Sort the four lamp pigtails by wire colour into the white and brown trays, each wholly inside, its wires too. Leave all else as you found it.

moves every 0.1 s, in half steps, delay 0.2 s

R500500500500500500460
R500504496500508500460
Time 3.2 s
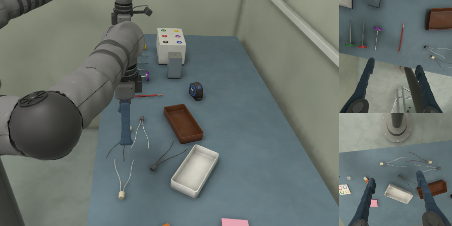C538 R479646421500600500485500599124e460576340 L466648534500600500516500401124e393599572

R500512492502520500460
R500520486504532500460
R500526484504540502460
R498528482504544502460
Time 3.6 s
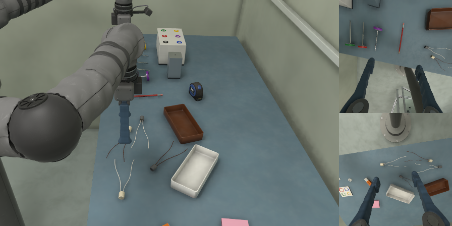C538 R479647421500600501491499600085e460577339 L466648534500600500516500401124e393599572

R498528480504546502460
R498528480504548502468
R498528480504548502500
R500528482504546502500
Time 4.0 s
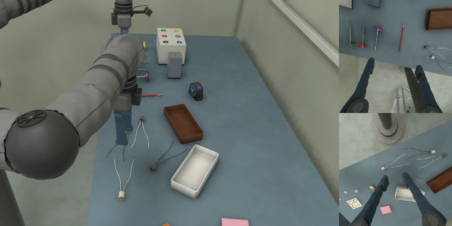C538 R479651418499600503513497599044e460581335 L466648534500600500516500401124e393599572

R500528482504546502500
R498530482506546504500
R500530480506546504500
R498530480504546504500
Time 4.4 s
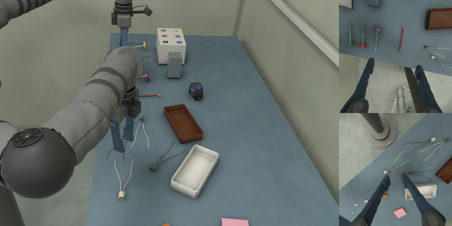C538 R478656414499600506543495590034e459586330 L466648534500600500516500401124e393599572

R498528480504546504500
R498528482504546504500
R500528480504546504500
R500528480504546506500
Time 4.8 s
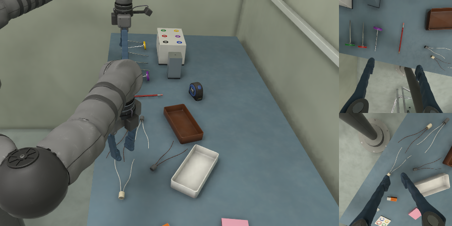C538 R478661411499600509566494575034e457591326 L466648534500600500516500401124e393599572

R498528480504546506500
R498528482504546506500
R498528482504546506500
R500530482504548506500
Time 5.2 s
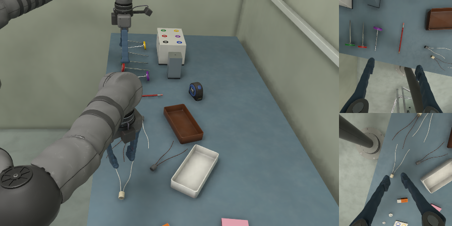C538 R478665408498599511582495557034e455595321 L466648534500600500516500401124e393599572

R500530480504548506500
R500538480504546508500
R498550480504544508500
R498560484502538506500
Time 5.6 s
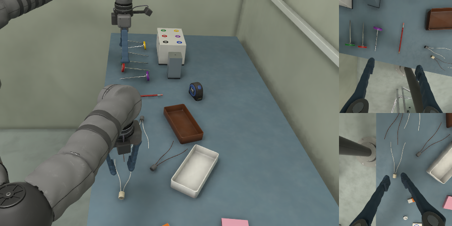C538 R478671405498599514596498528034e453600317 L466648534500600500516500401124e393599572

R498562488502528504500
R500552494502516502500
R500538496
R500522498500504500500
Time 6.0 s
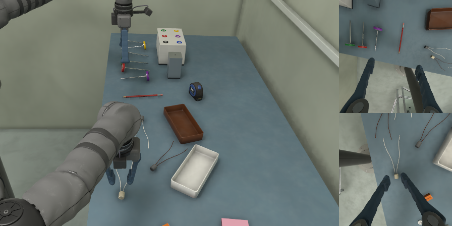C538 R478679402498599516600501509034e450606314 L466648534500600500516500401124e393599572

hold
hold
hold
R500504500
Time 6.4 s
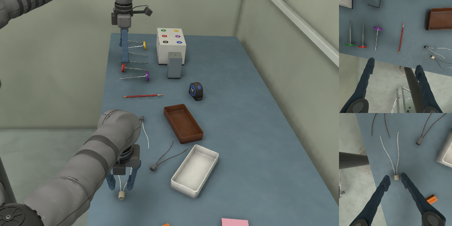C538 R478685402498599516600501505034e450608314 L466648534500600500516500401124e393599572

R500526500
R500548498500502500500
R500554498
R500546498
R500530500
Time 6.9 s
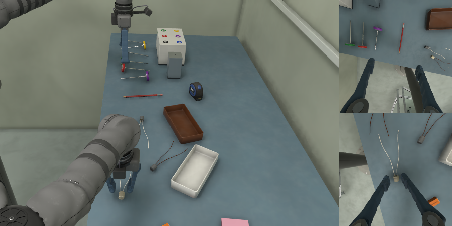C538 R478689402498599516600502504034e450610314 L466648534500600500516500401124e393599572

R500520500
hold
hold
R500502500
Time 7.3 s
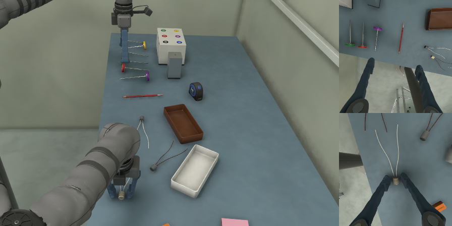C538 R478695401498599516600502504034e450613314 L466648534500600500516500401124e393599572

R500502500500502500466
hold
hold
hold
hold
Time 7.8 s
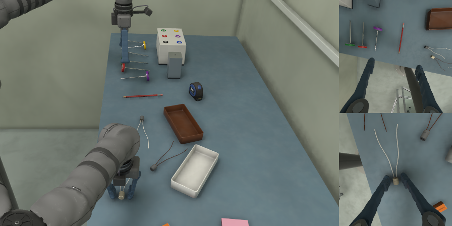C538 R478695401498599516600501503034e450613314 L466648534500600500516500401124e393599572

hold
hold
hold
R500466500
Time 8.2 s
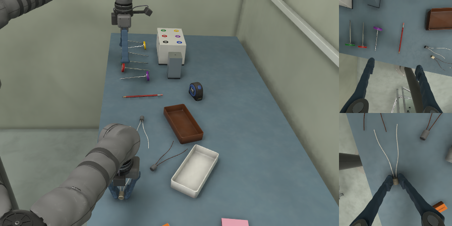C538 R478695401498599516600501503015e450613314 L466648534500600500516500401124e393599572

R502430500
R508398502500502500500
R520388504498506500500
R550404511496514498500e518448522
R582426519494524496500
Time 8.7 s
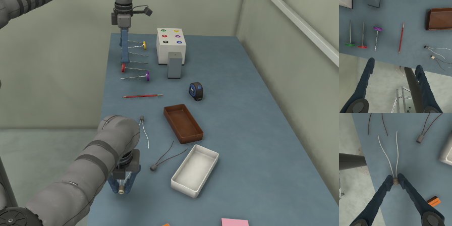C538 R478686401499599517600501503015e450609313 L466648534500600500516500401124e393599572

R608456524492532496500
R620476526492536494500
R626490526494538492500
R628496526494538490500
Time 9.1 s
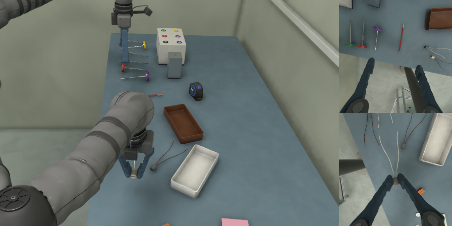C538 R489672404501599514600500491015e454602319 L466648534500600500516500401124e393599572

R626500526494538488500
R620500526494536488500
R600502522496530490500
R578502515496524492500
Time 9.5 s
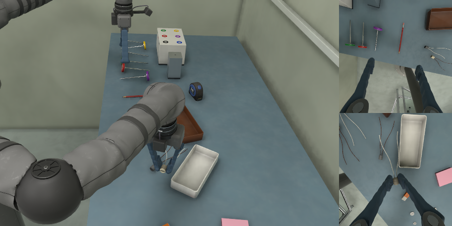C538 R508671407506599510596497472015e462601332 L466648534500600500516500401124e393599572

R550502509498516494500
R530502504
R516500502500504496500
hold
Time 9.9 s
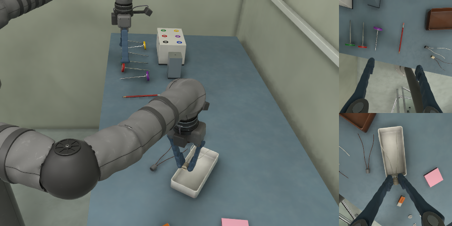C538 R525671411512599505589491455015e466601342 L466648534500600500516500401124e393599572

hold
hold
hold
R500536498
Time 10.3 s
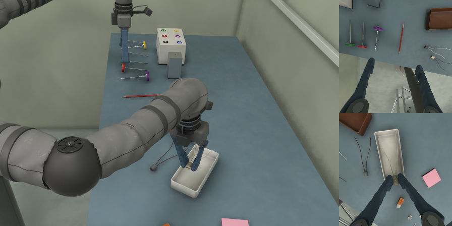C538 R527671411514599505588490454015e466601343 L466648534500600500516500401124e393599572

R500570498500502502500
R500600498
R500602500
R498586500500500498500
R500562500
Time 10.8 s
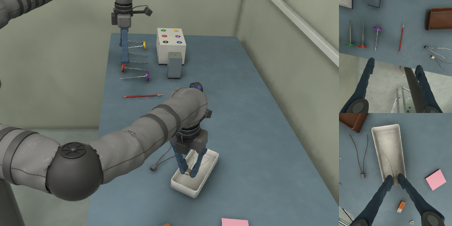C538 R527680411513599504588491453015e467606344 L466648534500600500516500401124e393599572

R500538500
R500524500500500500510
hold
hold
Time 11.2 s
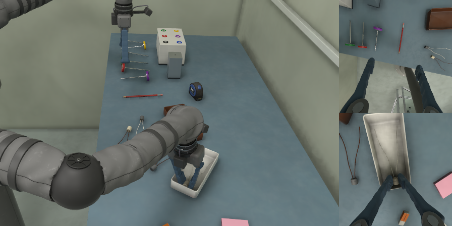C538 R527692411514599504588490453015e467612344 L466648534500600500516500401124e393599572

hold
hold
hold
R500464500500500500509
R496426502
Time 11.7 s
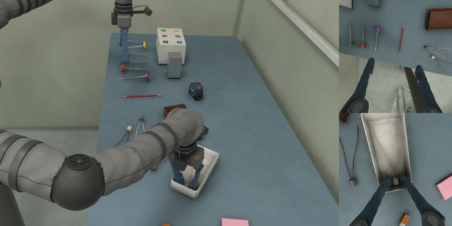C538 R527694411514599504588490453025e467613345 L466648534500600500516500401124e393599572

R482396516504504502500
R458398529506508504500
R429426551512512508500
R405458566514516510500
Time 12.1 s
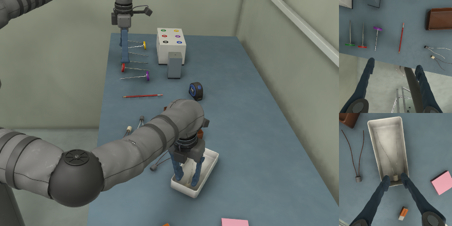C538 R526684412514599505588490453034e466608343 L466648534500600500516500401124e393599572

R393498574516518512500
R397524574516518512500
R419544557514514510500
R447548537
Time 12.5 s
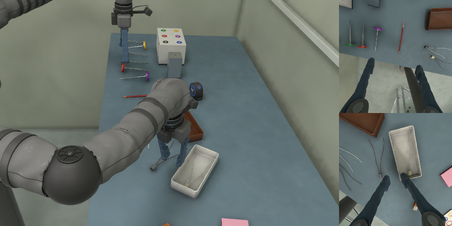C538 R513675422510599511584498445034e466605341 L466648534500600500516500401124e393599572

R474542518506504504500
R490530508
R498516504
R500508500
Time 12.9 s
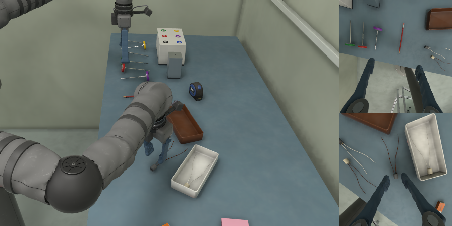C538 R502682430507598516580505440034e466611342 L466648534500600500516500401124e393599572

hold
hold
hold
R500524500
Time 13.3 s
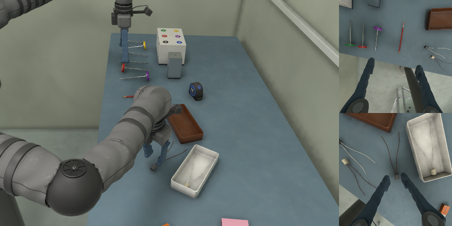C538 R501684430506598517580506440034e466613342 L466648534500600500516500401124e393599572

R500548500
R498558500500498500500
R500548500
R500530502
R500520500
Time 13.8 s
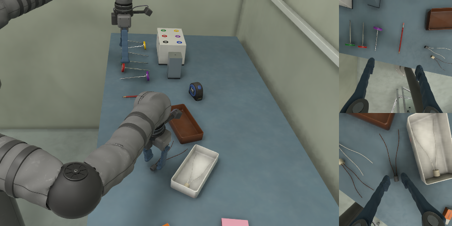C538 R501689430506598517580506440034e465616342 L466648534500600500516500401124e393599572

hold
hold
hold
R500500500500500498466
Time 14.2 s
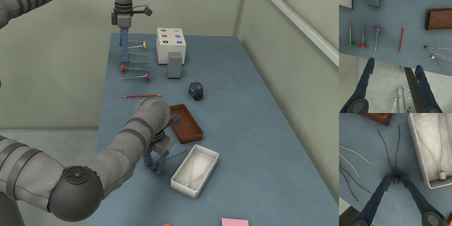C538 R501694430506598517580506440034e465618342 L466648534500600500516500401124e393599572

hold
hold
hold
hold
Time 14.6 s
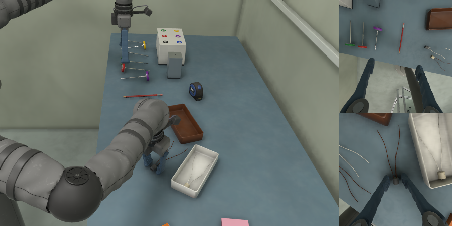C538 R501695430507598517580505440027e465618342 L466648534500600500516500401124e393599572

hold
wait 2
R500464502
R500428502
R504392506500498500500
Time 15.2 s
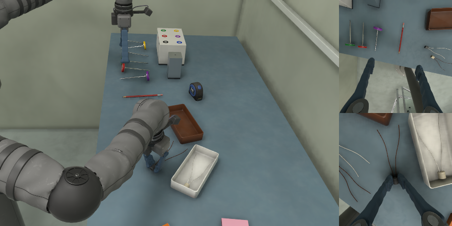C538 R501695430507598517580505440015e465618342 L466648534500600500516500401124e393599572

R508384510500492500500
R522398526498480498500
R533422543498468494500
R541454557496460492500
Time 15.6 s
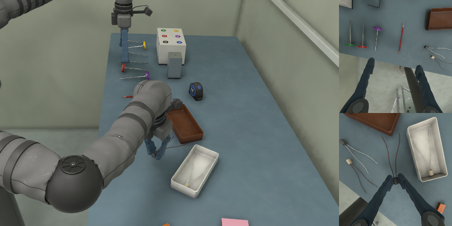C538 R502678431507598518582505442015e466611342 L466648534500600500516500401124e393599572

R545478561496456490500
R545492561496454490500
R547498561496454490500
R547500561496456488500
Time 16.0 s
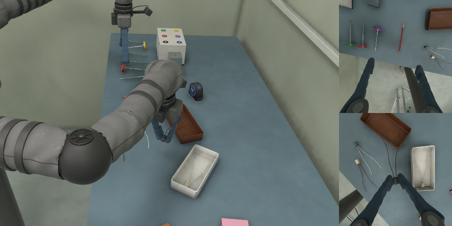C538 R509670440507598517593500463015e469604352 L466648534500600500516500401124e393599572

R547500563496456488500
R545500561496456488500
R547500561496456490500
R547500561496456490500
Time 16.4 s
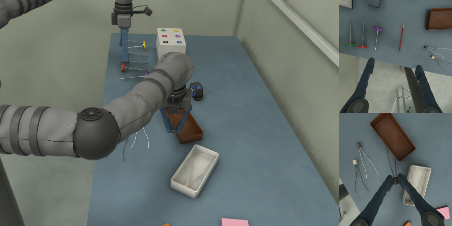C538 R516670449508598517599495485015e471602365 L466648534500600500516500401124e393599572

R547500561498456490500
R545500561496456488500
R543500559496456488500
R537500551496464490500
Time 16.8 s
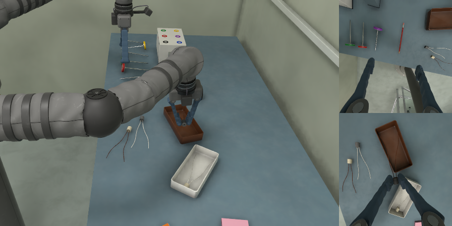C538 R525670461508598517598489515015e471602380 L466648534500600500516500401124e393599572

R529500538498472492500
R520500524498482494500
R512500514500488496500
R506500508
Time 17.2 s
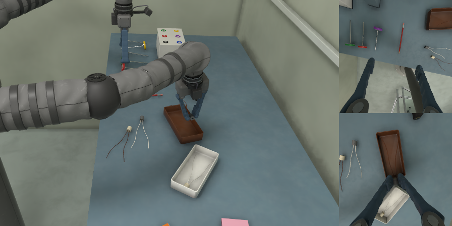C538 R531670469509598517592485535015e468602396 L466648534500600500516500401124e393599572

hold
hold
hold
R500536500
R500572500498498500500
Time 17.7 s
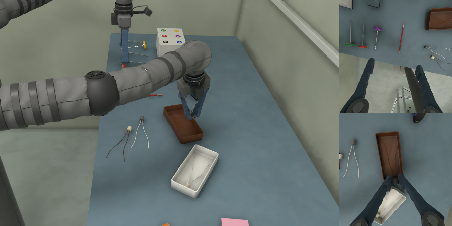C538 R532670470510598517591484539015e467603400 L466648534500600500516500401124e393599572

R498604500
R500606502
R500588500
R502564500
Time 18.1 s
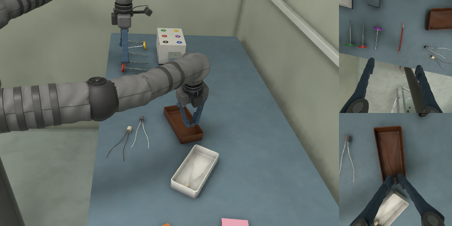C538 R532681470509598516591485540015e466608401 L466648534500600500516500401124e393599572

R500540500
R500524500500500500510
hold
R502504500
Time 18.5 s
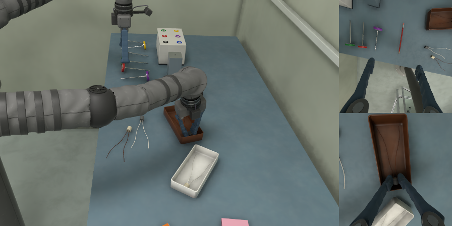C538 R532692470510598516591484540015e465615404 L466648534500600500516500401124e393599572

hold
hold
hold
hold
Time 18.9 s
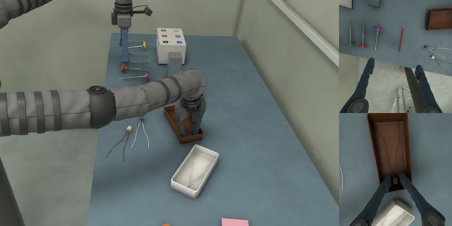C538 R532693470510598516591485539025e464616404 L466648534500600500516500401124e393599572

hold
hold
R500466500500500500509 L484500526500500500460
R496432502 L467500547500500500460
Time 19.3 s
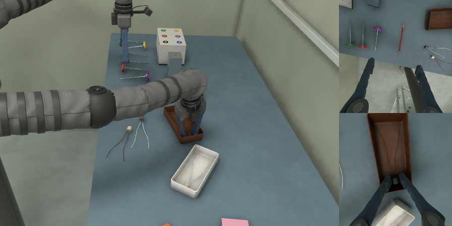C538 R532693470510598516591484540025e464616404 L466648534500600500516500401124e393599572

R480406508498506500500 L463500553500500500460
R454408517496512502500 L473500540
R425430531494518506500 L488500520500500500460
R403454540492524508500 L494500508500500500460
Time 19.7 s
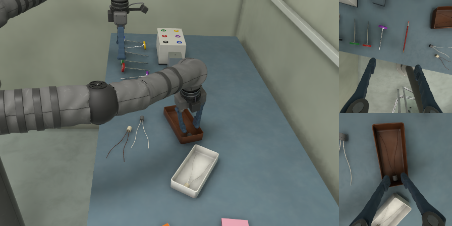C538 R531682471510598516591484538034e466611402 L462648540500600500516500401106e388599574

R387478548492528508500 L498500502500500500460
R383492550490530508500e492488522 L500500500500500500474
R383504550490530508500
R383510552490528508500
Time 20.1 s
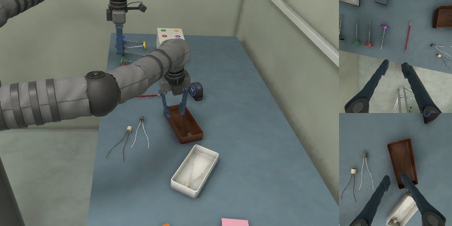C538 R515675478509599510596489525034e467603399 L460648542500600500515499401037e385600575

R387522550490528506500
R395534544490526506500
R421544533492520504500
R450544521496512504500
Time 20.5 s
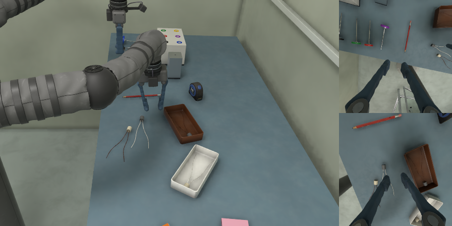C538 R498676486507600504599493511034e465602405 L461648542500600500515500401035e385600575

R476536510498506502500
R490524506
R496514502
hold
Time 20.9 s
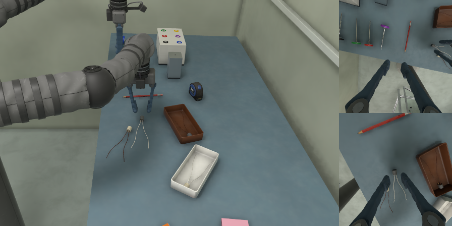C538 R487684490505600500600495502034e463606410 L461648542500600500515500401035e385600575

hold
hold
hold
R502524500
R504546498
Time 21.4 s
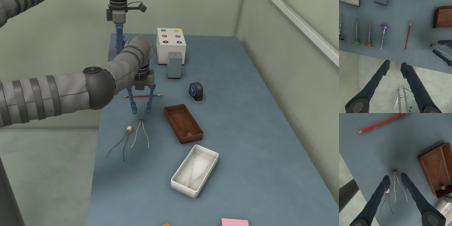C538 R486685491505600500600495502034e462607411 L461648542500600500515500401035e385600575

R504556498500500502500
R502546498
R500532500
R500520500
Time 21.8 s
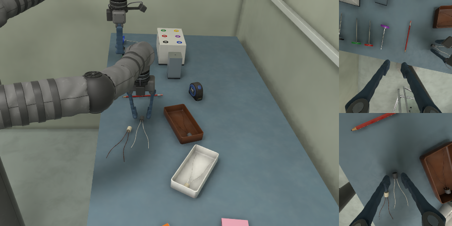C538 R487691490504600500600496502034e462610411 L461648542500600500515500401035e385600575

R500512500
hold
hold
R500500500500500500466
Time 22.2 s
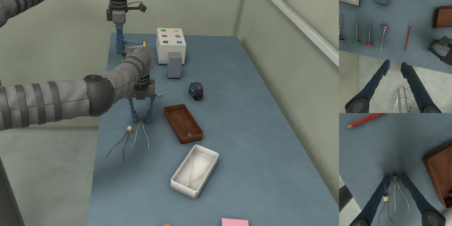C538 R487695490504600500600496502034e461613412 L461648542500600500515500401035e385600575

hold
hold
hold
hold
hold
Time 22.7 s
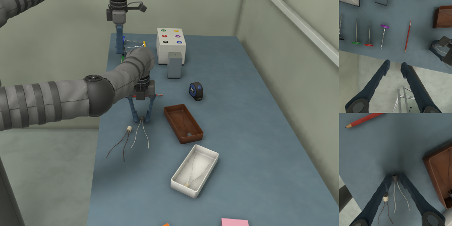C538 R487695490504600500600496502016e461613412 L461648542500600500515500401035e385600575

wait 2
R500464500
R502428500
R508394494502502498500
R516386486502506500500
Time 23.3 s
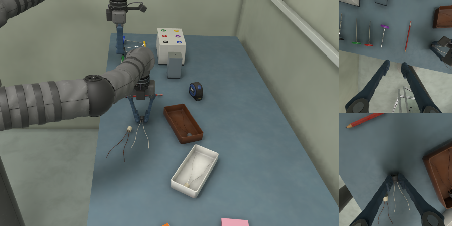C538 R487695490504600500600496502015e462613412 L461648542500600500515500401035e385600575

R539400465502512500500
R563422445504516500500
R585454427504522498500
R595476420506524498500e523498432
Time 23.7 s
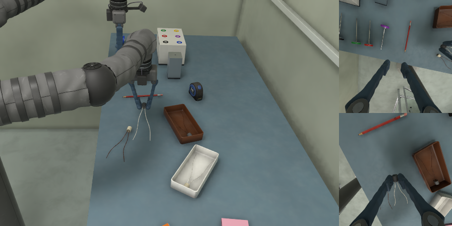C538 R490676488505600501600495499015e464601408 L461648542500600499515499401035e385600575

R599492418506526498500
R601498416506526498500
R601500414506526498500
R601500414506526496500
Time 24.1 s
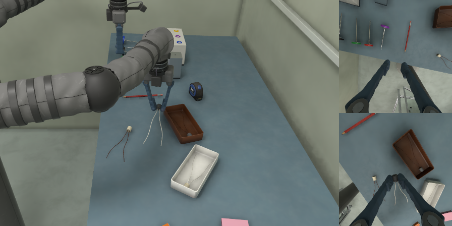C538 R504670475506600504599495485015e467599397 L461648542500600500515499401035e385600575

R599502414506526496500
R599500416508526498500
R599500416508526498500
R597500420508524498500
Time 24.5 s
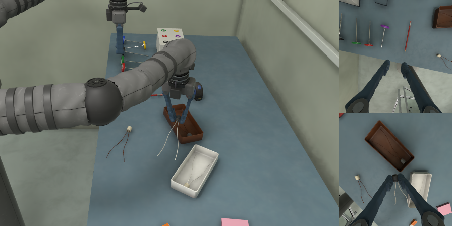C538 R519670463508600506596494472015e470600387 L461648542500600500515499401035e385600575

R581500431506520498500
R563500449504516498500
R541500467502510498500
R524500480500506498500
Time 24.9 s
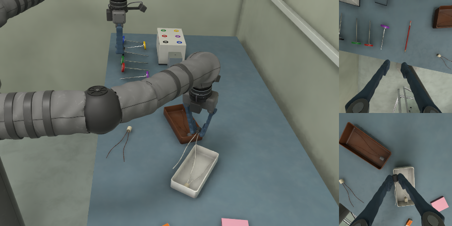C538 R536670448509599509591496458015e470602383 L461648542500600500515499401035e385600575

R512500490
hold
hold
hold
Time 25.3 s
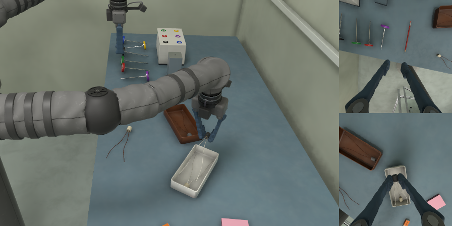C538 R543670442510599510588496453015e470603384 L461648542500600500515500401035e385600575

R500534500502502502500
R498570500
R498604500
R498608500
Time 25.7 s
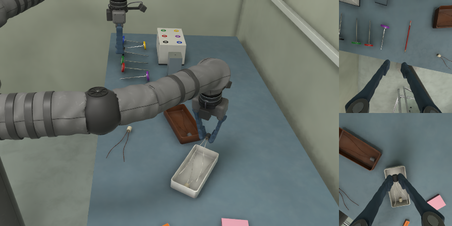C538 R543673442510599510588496452015e470603384 L460648542500600500515500401035e385600575

R500590500
R500566500
R500540500
R500524500500502500510
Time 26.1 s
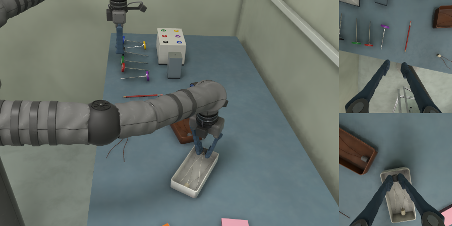C538 R543690442509599511588497452015e470613386 L461648542500600500515500401035e385600575

hold
hold
hold
hold
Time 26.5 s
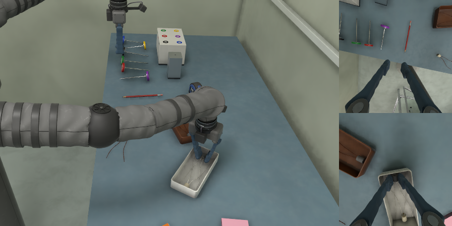C538 R543694442510599511587497451015e469616387 L461648542500600500515500401035e385600575

hold
hold
hold
R500470500 L506510476500488502500
R500438500500500500509 L511520452498476502500
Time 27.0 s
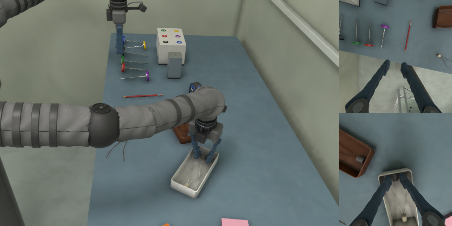C538 R543694442510599511587497451025e469616387 L461648542500600500515500401035e385600575

R500406500 L517528426496464504500
R500394498 L519532416494458504500
R500390502 L521534412494456504500
R500396500 L521534410494454504500
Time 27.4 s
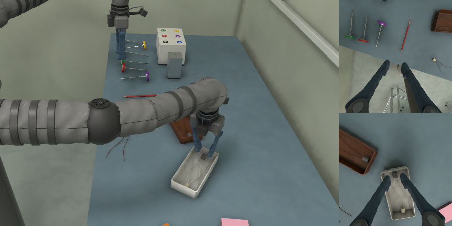C538 R543683442510599511587497451034e470611385 L462651534499600498529499404035e389599574

R498422500 L519534410494454504500
R498450500 L519534410494454504500
L519536410496456504500
L521536410496456506500
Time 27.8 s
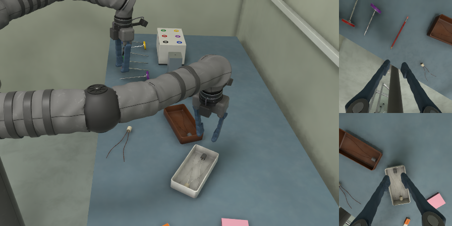C538 R543667442510599511587497451034e470601384 L466657519497600495554497416035e398599569

R500498500 L521534410494456506500e555512463
L521534410494454506500
L519534410494454506500
L519536410496454506500
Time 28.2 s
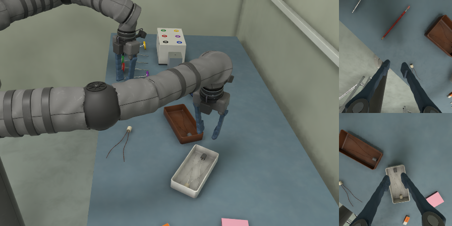C538 R543665442510599511587497451034e470600384 L469663503495600492574498433035e407600563

L521536410496456506500
L521540410496456506500
L521552410496456508500
L519562416496458508500
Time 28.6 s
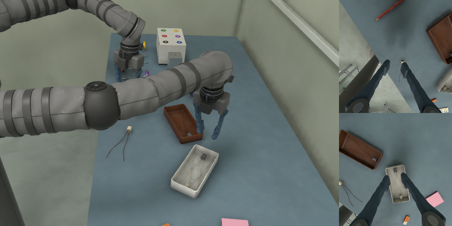C538 R543665442510599511587497451034e470600384 L472669490494599488588500452035e416601556

L515566436496468506500
L509560458498480502500
L504544480498490500500
L500528492
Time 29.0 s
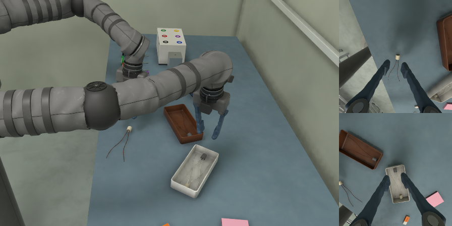C538 R543665442510599511587497451034e470600384 L475678476492599485597504475035e424604547

L500514498
L500506500
hold
hold
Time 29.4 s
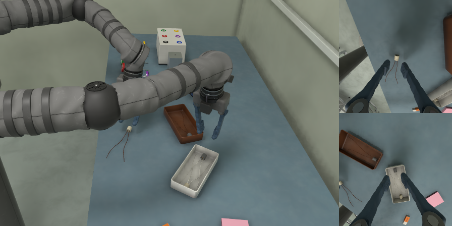C538 R543665442510599511587497451034e470600384 L476684473493598484598504479035e426608545

L502524500500498498500
L504548500500496498500
L502558500
L502548500e500536496
L500532500
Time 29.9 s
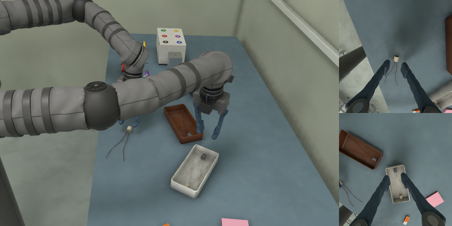C538 R543665442510599511587497451034e470600384 L476688473493598484598503480035e426610545

L500520500
L500510500
hold
hold
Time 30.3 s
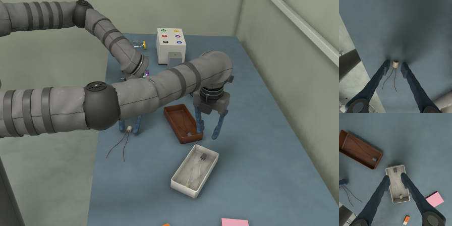C538 R543665442510599511587497451034e470600384 L476694473494598484598503481035e425615545

L500500500500500500466
hold
hold
hold
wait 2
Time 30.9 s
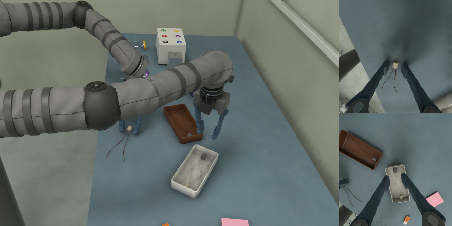C538 R543665442510599511587497451034e470600384 L476695473494598484598503481031e425615545

hold
hold
L500466500
L502430500
L508394504502498498500
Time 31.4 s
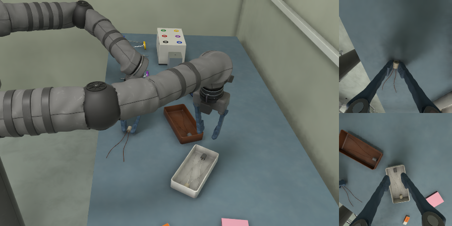C538 R543665442510599511587497451034e470600384 L476695473494598484598503481015e425615545

L520386512502494498500
L546402531504484498500
L573426549506474496500
L595456564508466494500
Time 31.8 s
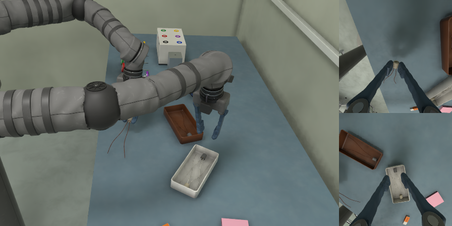C538 R543665442510599511587497451034e470600384 L477681474495599484598502482015e425606546

L607476570508462490500
L609492572508460488500
L611498574506460486500
L611500574506460486500
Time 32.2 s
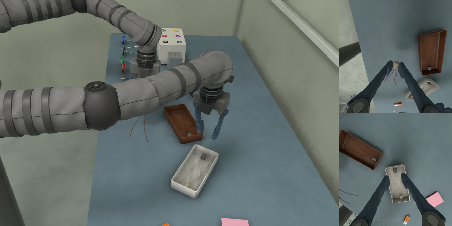C538 R543665442510599511587497451034e470600384 L489671481499599487600501496015e427599544

L609502572506462486500
L591502559504468488500
L569502547504476490500
L546502531502484492500
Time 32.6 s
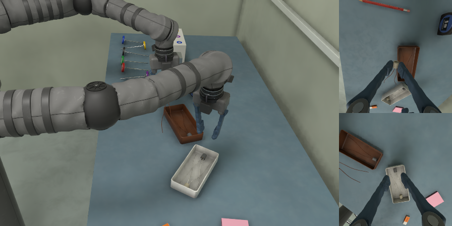C538 R543665442510599511587497451034e470600384 L510670495509599491597493522015e430600538

L528502518502490494500
L514502508
hold
hold
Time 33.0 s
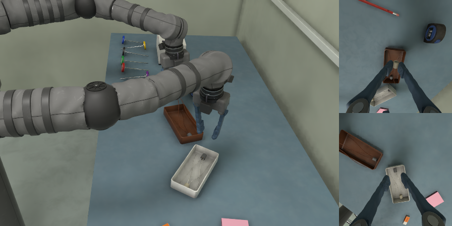C538 R543665442510599511587497451034e470600384 L520670501514599494594489533015e433601534

hold
L500534500
L500570500
L500600500
L500606500
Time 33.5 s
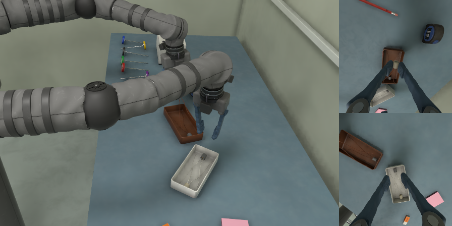C538 R543665442510599511587497451034e470600384 L521671502515599495593488534015e433601534

L500586500
L500564500
L502538500
L500524500500500500510
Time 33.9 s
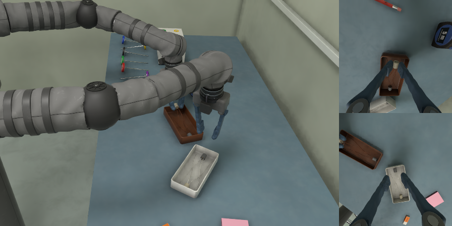C538 R543665442510599511587497451034e470600384 L520688502514599495593489534015e434611533

L500512500
hold
hold
hold
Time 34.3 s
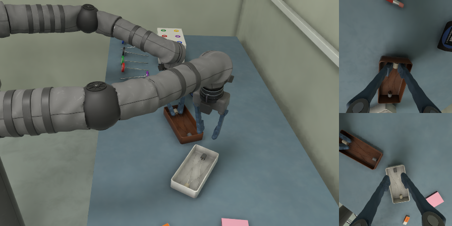C538 R543665442510599511587497451034e470600384 L521693502514599495593488534015e434614532

hold
hold
hold
L500468500
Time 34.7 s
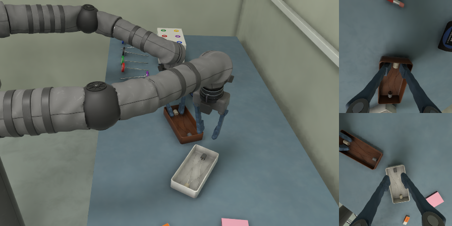C538 R543665442510599511587497451034e470600384 L521693502514599495593488534025e434614532

L500436500500500500535
L502402500
L500390500
L500390500
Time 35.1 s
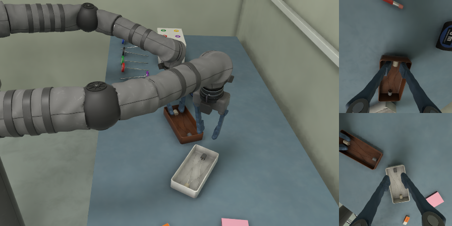C538 R543665442510599511587497451034e470600384 L521691502514599495593488534025e433612533

L500400500
L500426500
L500454500
L500480500
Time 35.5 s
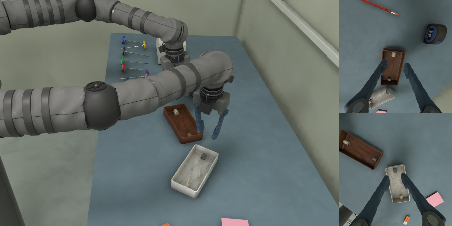C538 R543665442510599511587497451034e470600384 L521673502515599495593488534052e433602534

hold
hold
L500500500
hold
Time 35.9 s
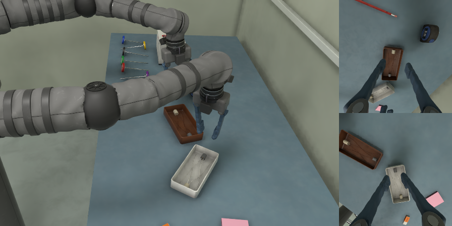C538 R543665442510599511587497451034e470600384 L521665502514599495593488534060e433599534

hold
hold
hold
hold
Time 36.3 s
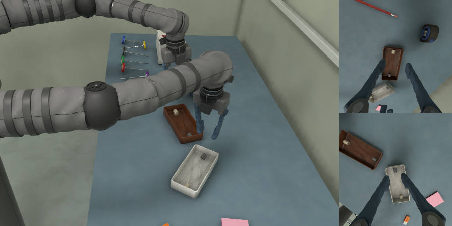C538 R543665442510599511587497451034e470600384 L521665502514599495593488534060e433599534

hold
hold
hold
hold
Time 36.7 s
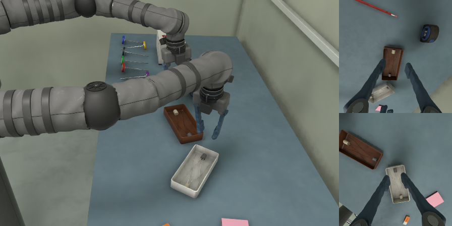C538 R543665442510599511587497451034e470600384 L521665502514599495593488534060e433599534

done
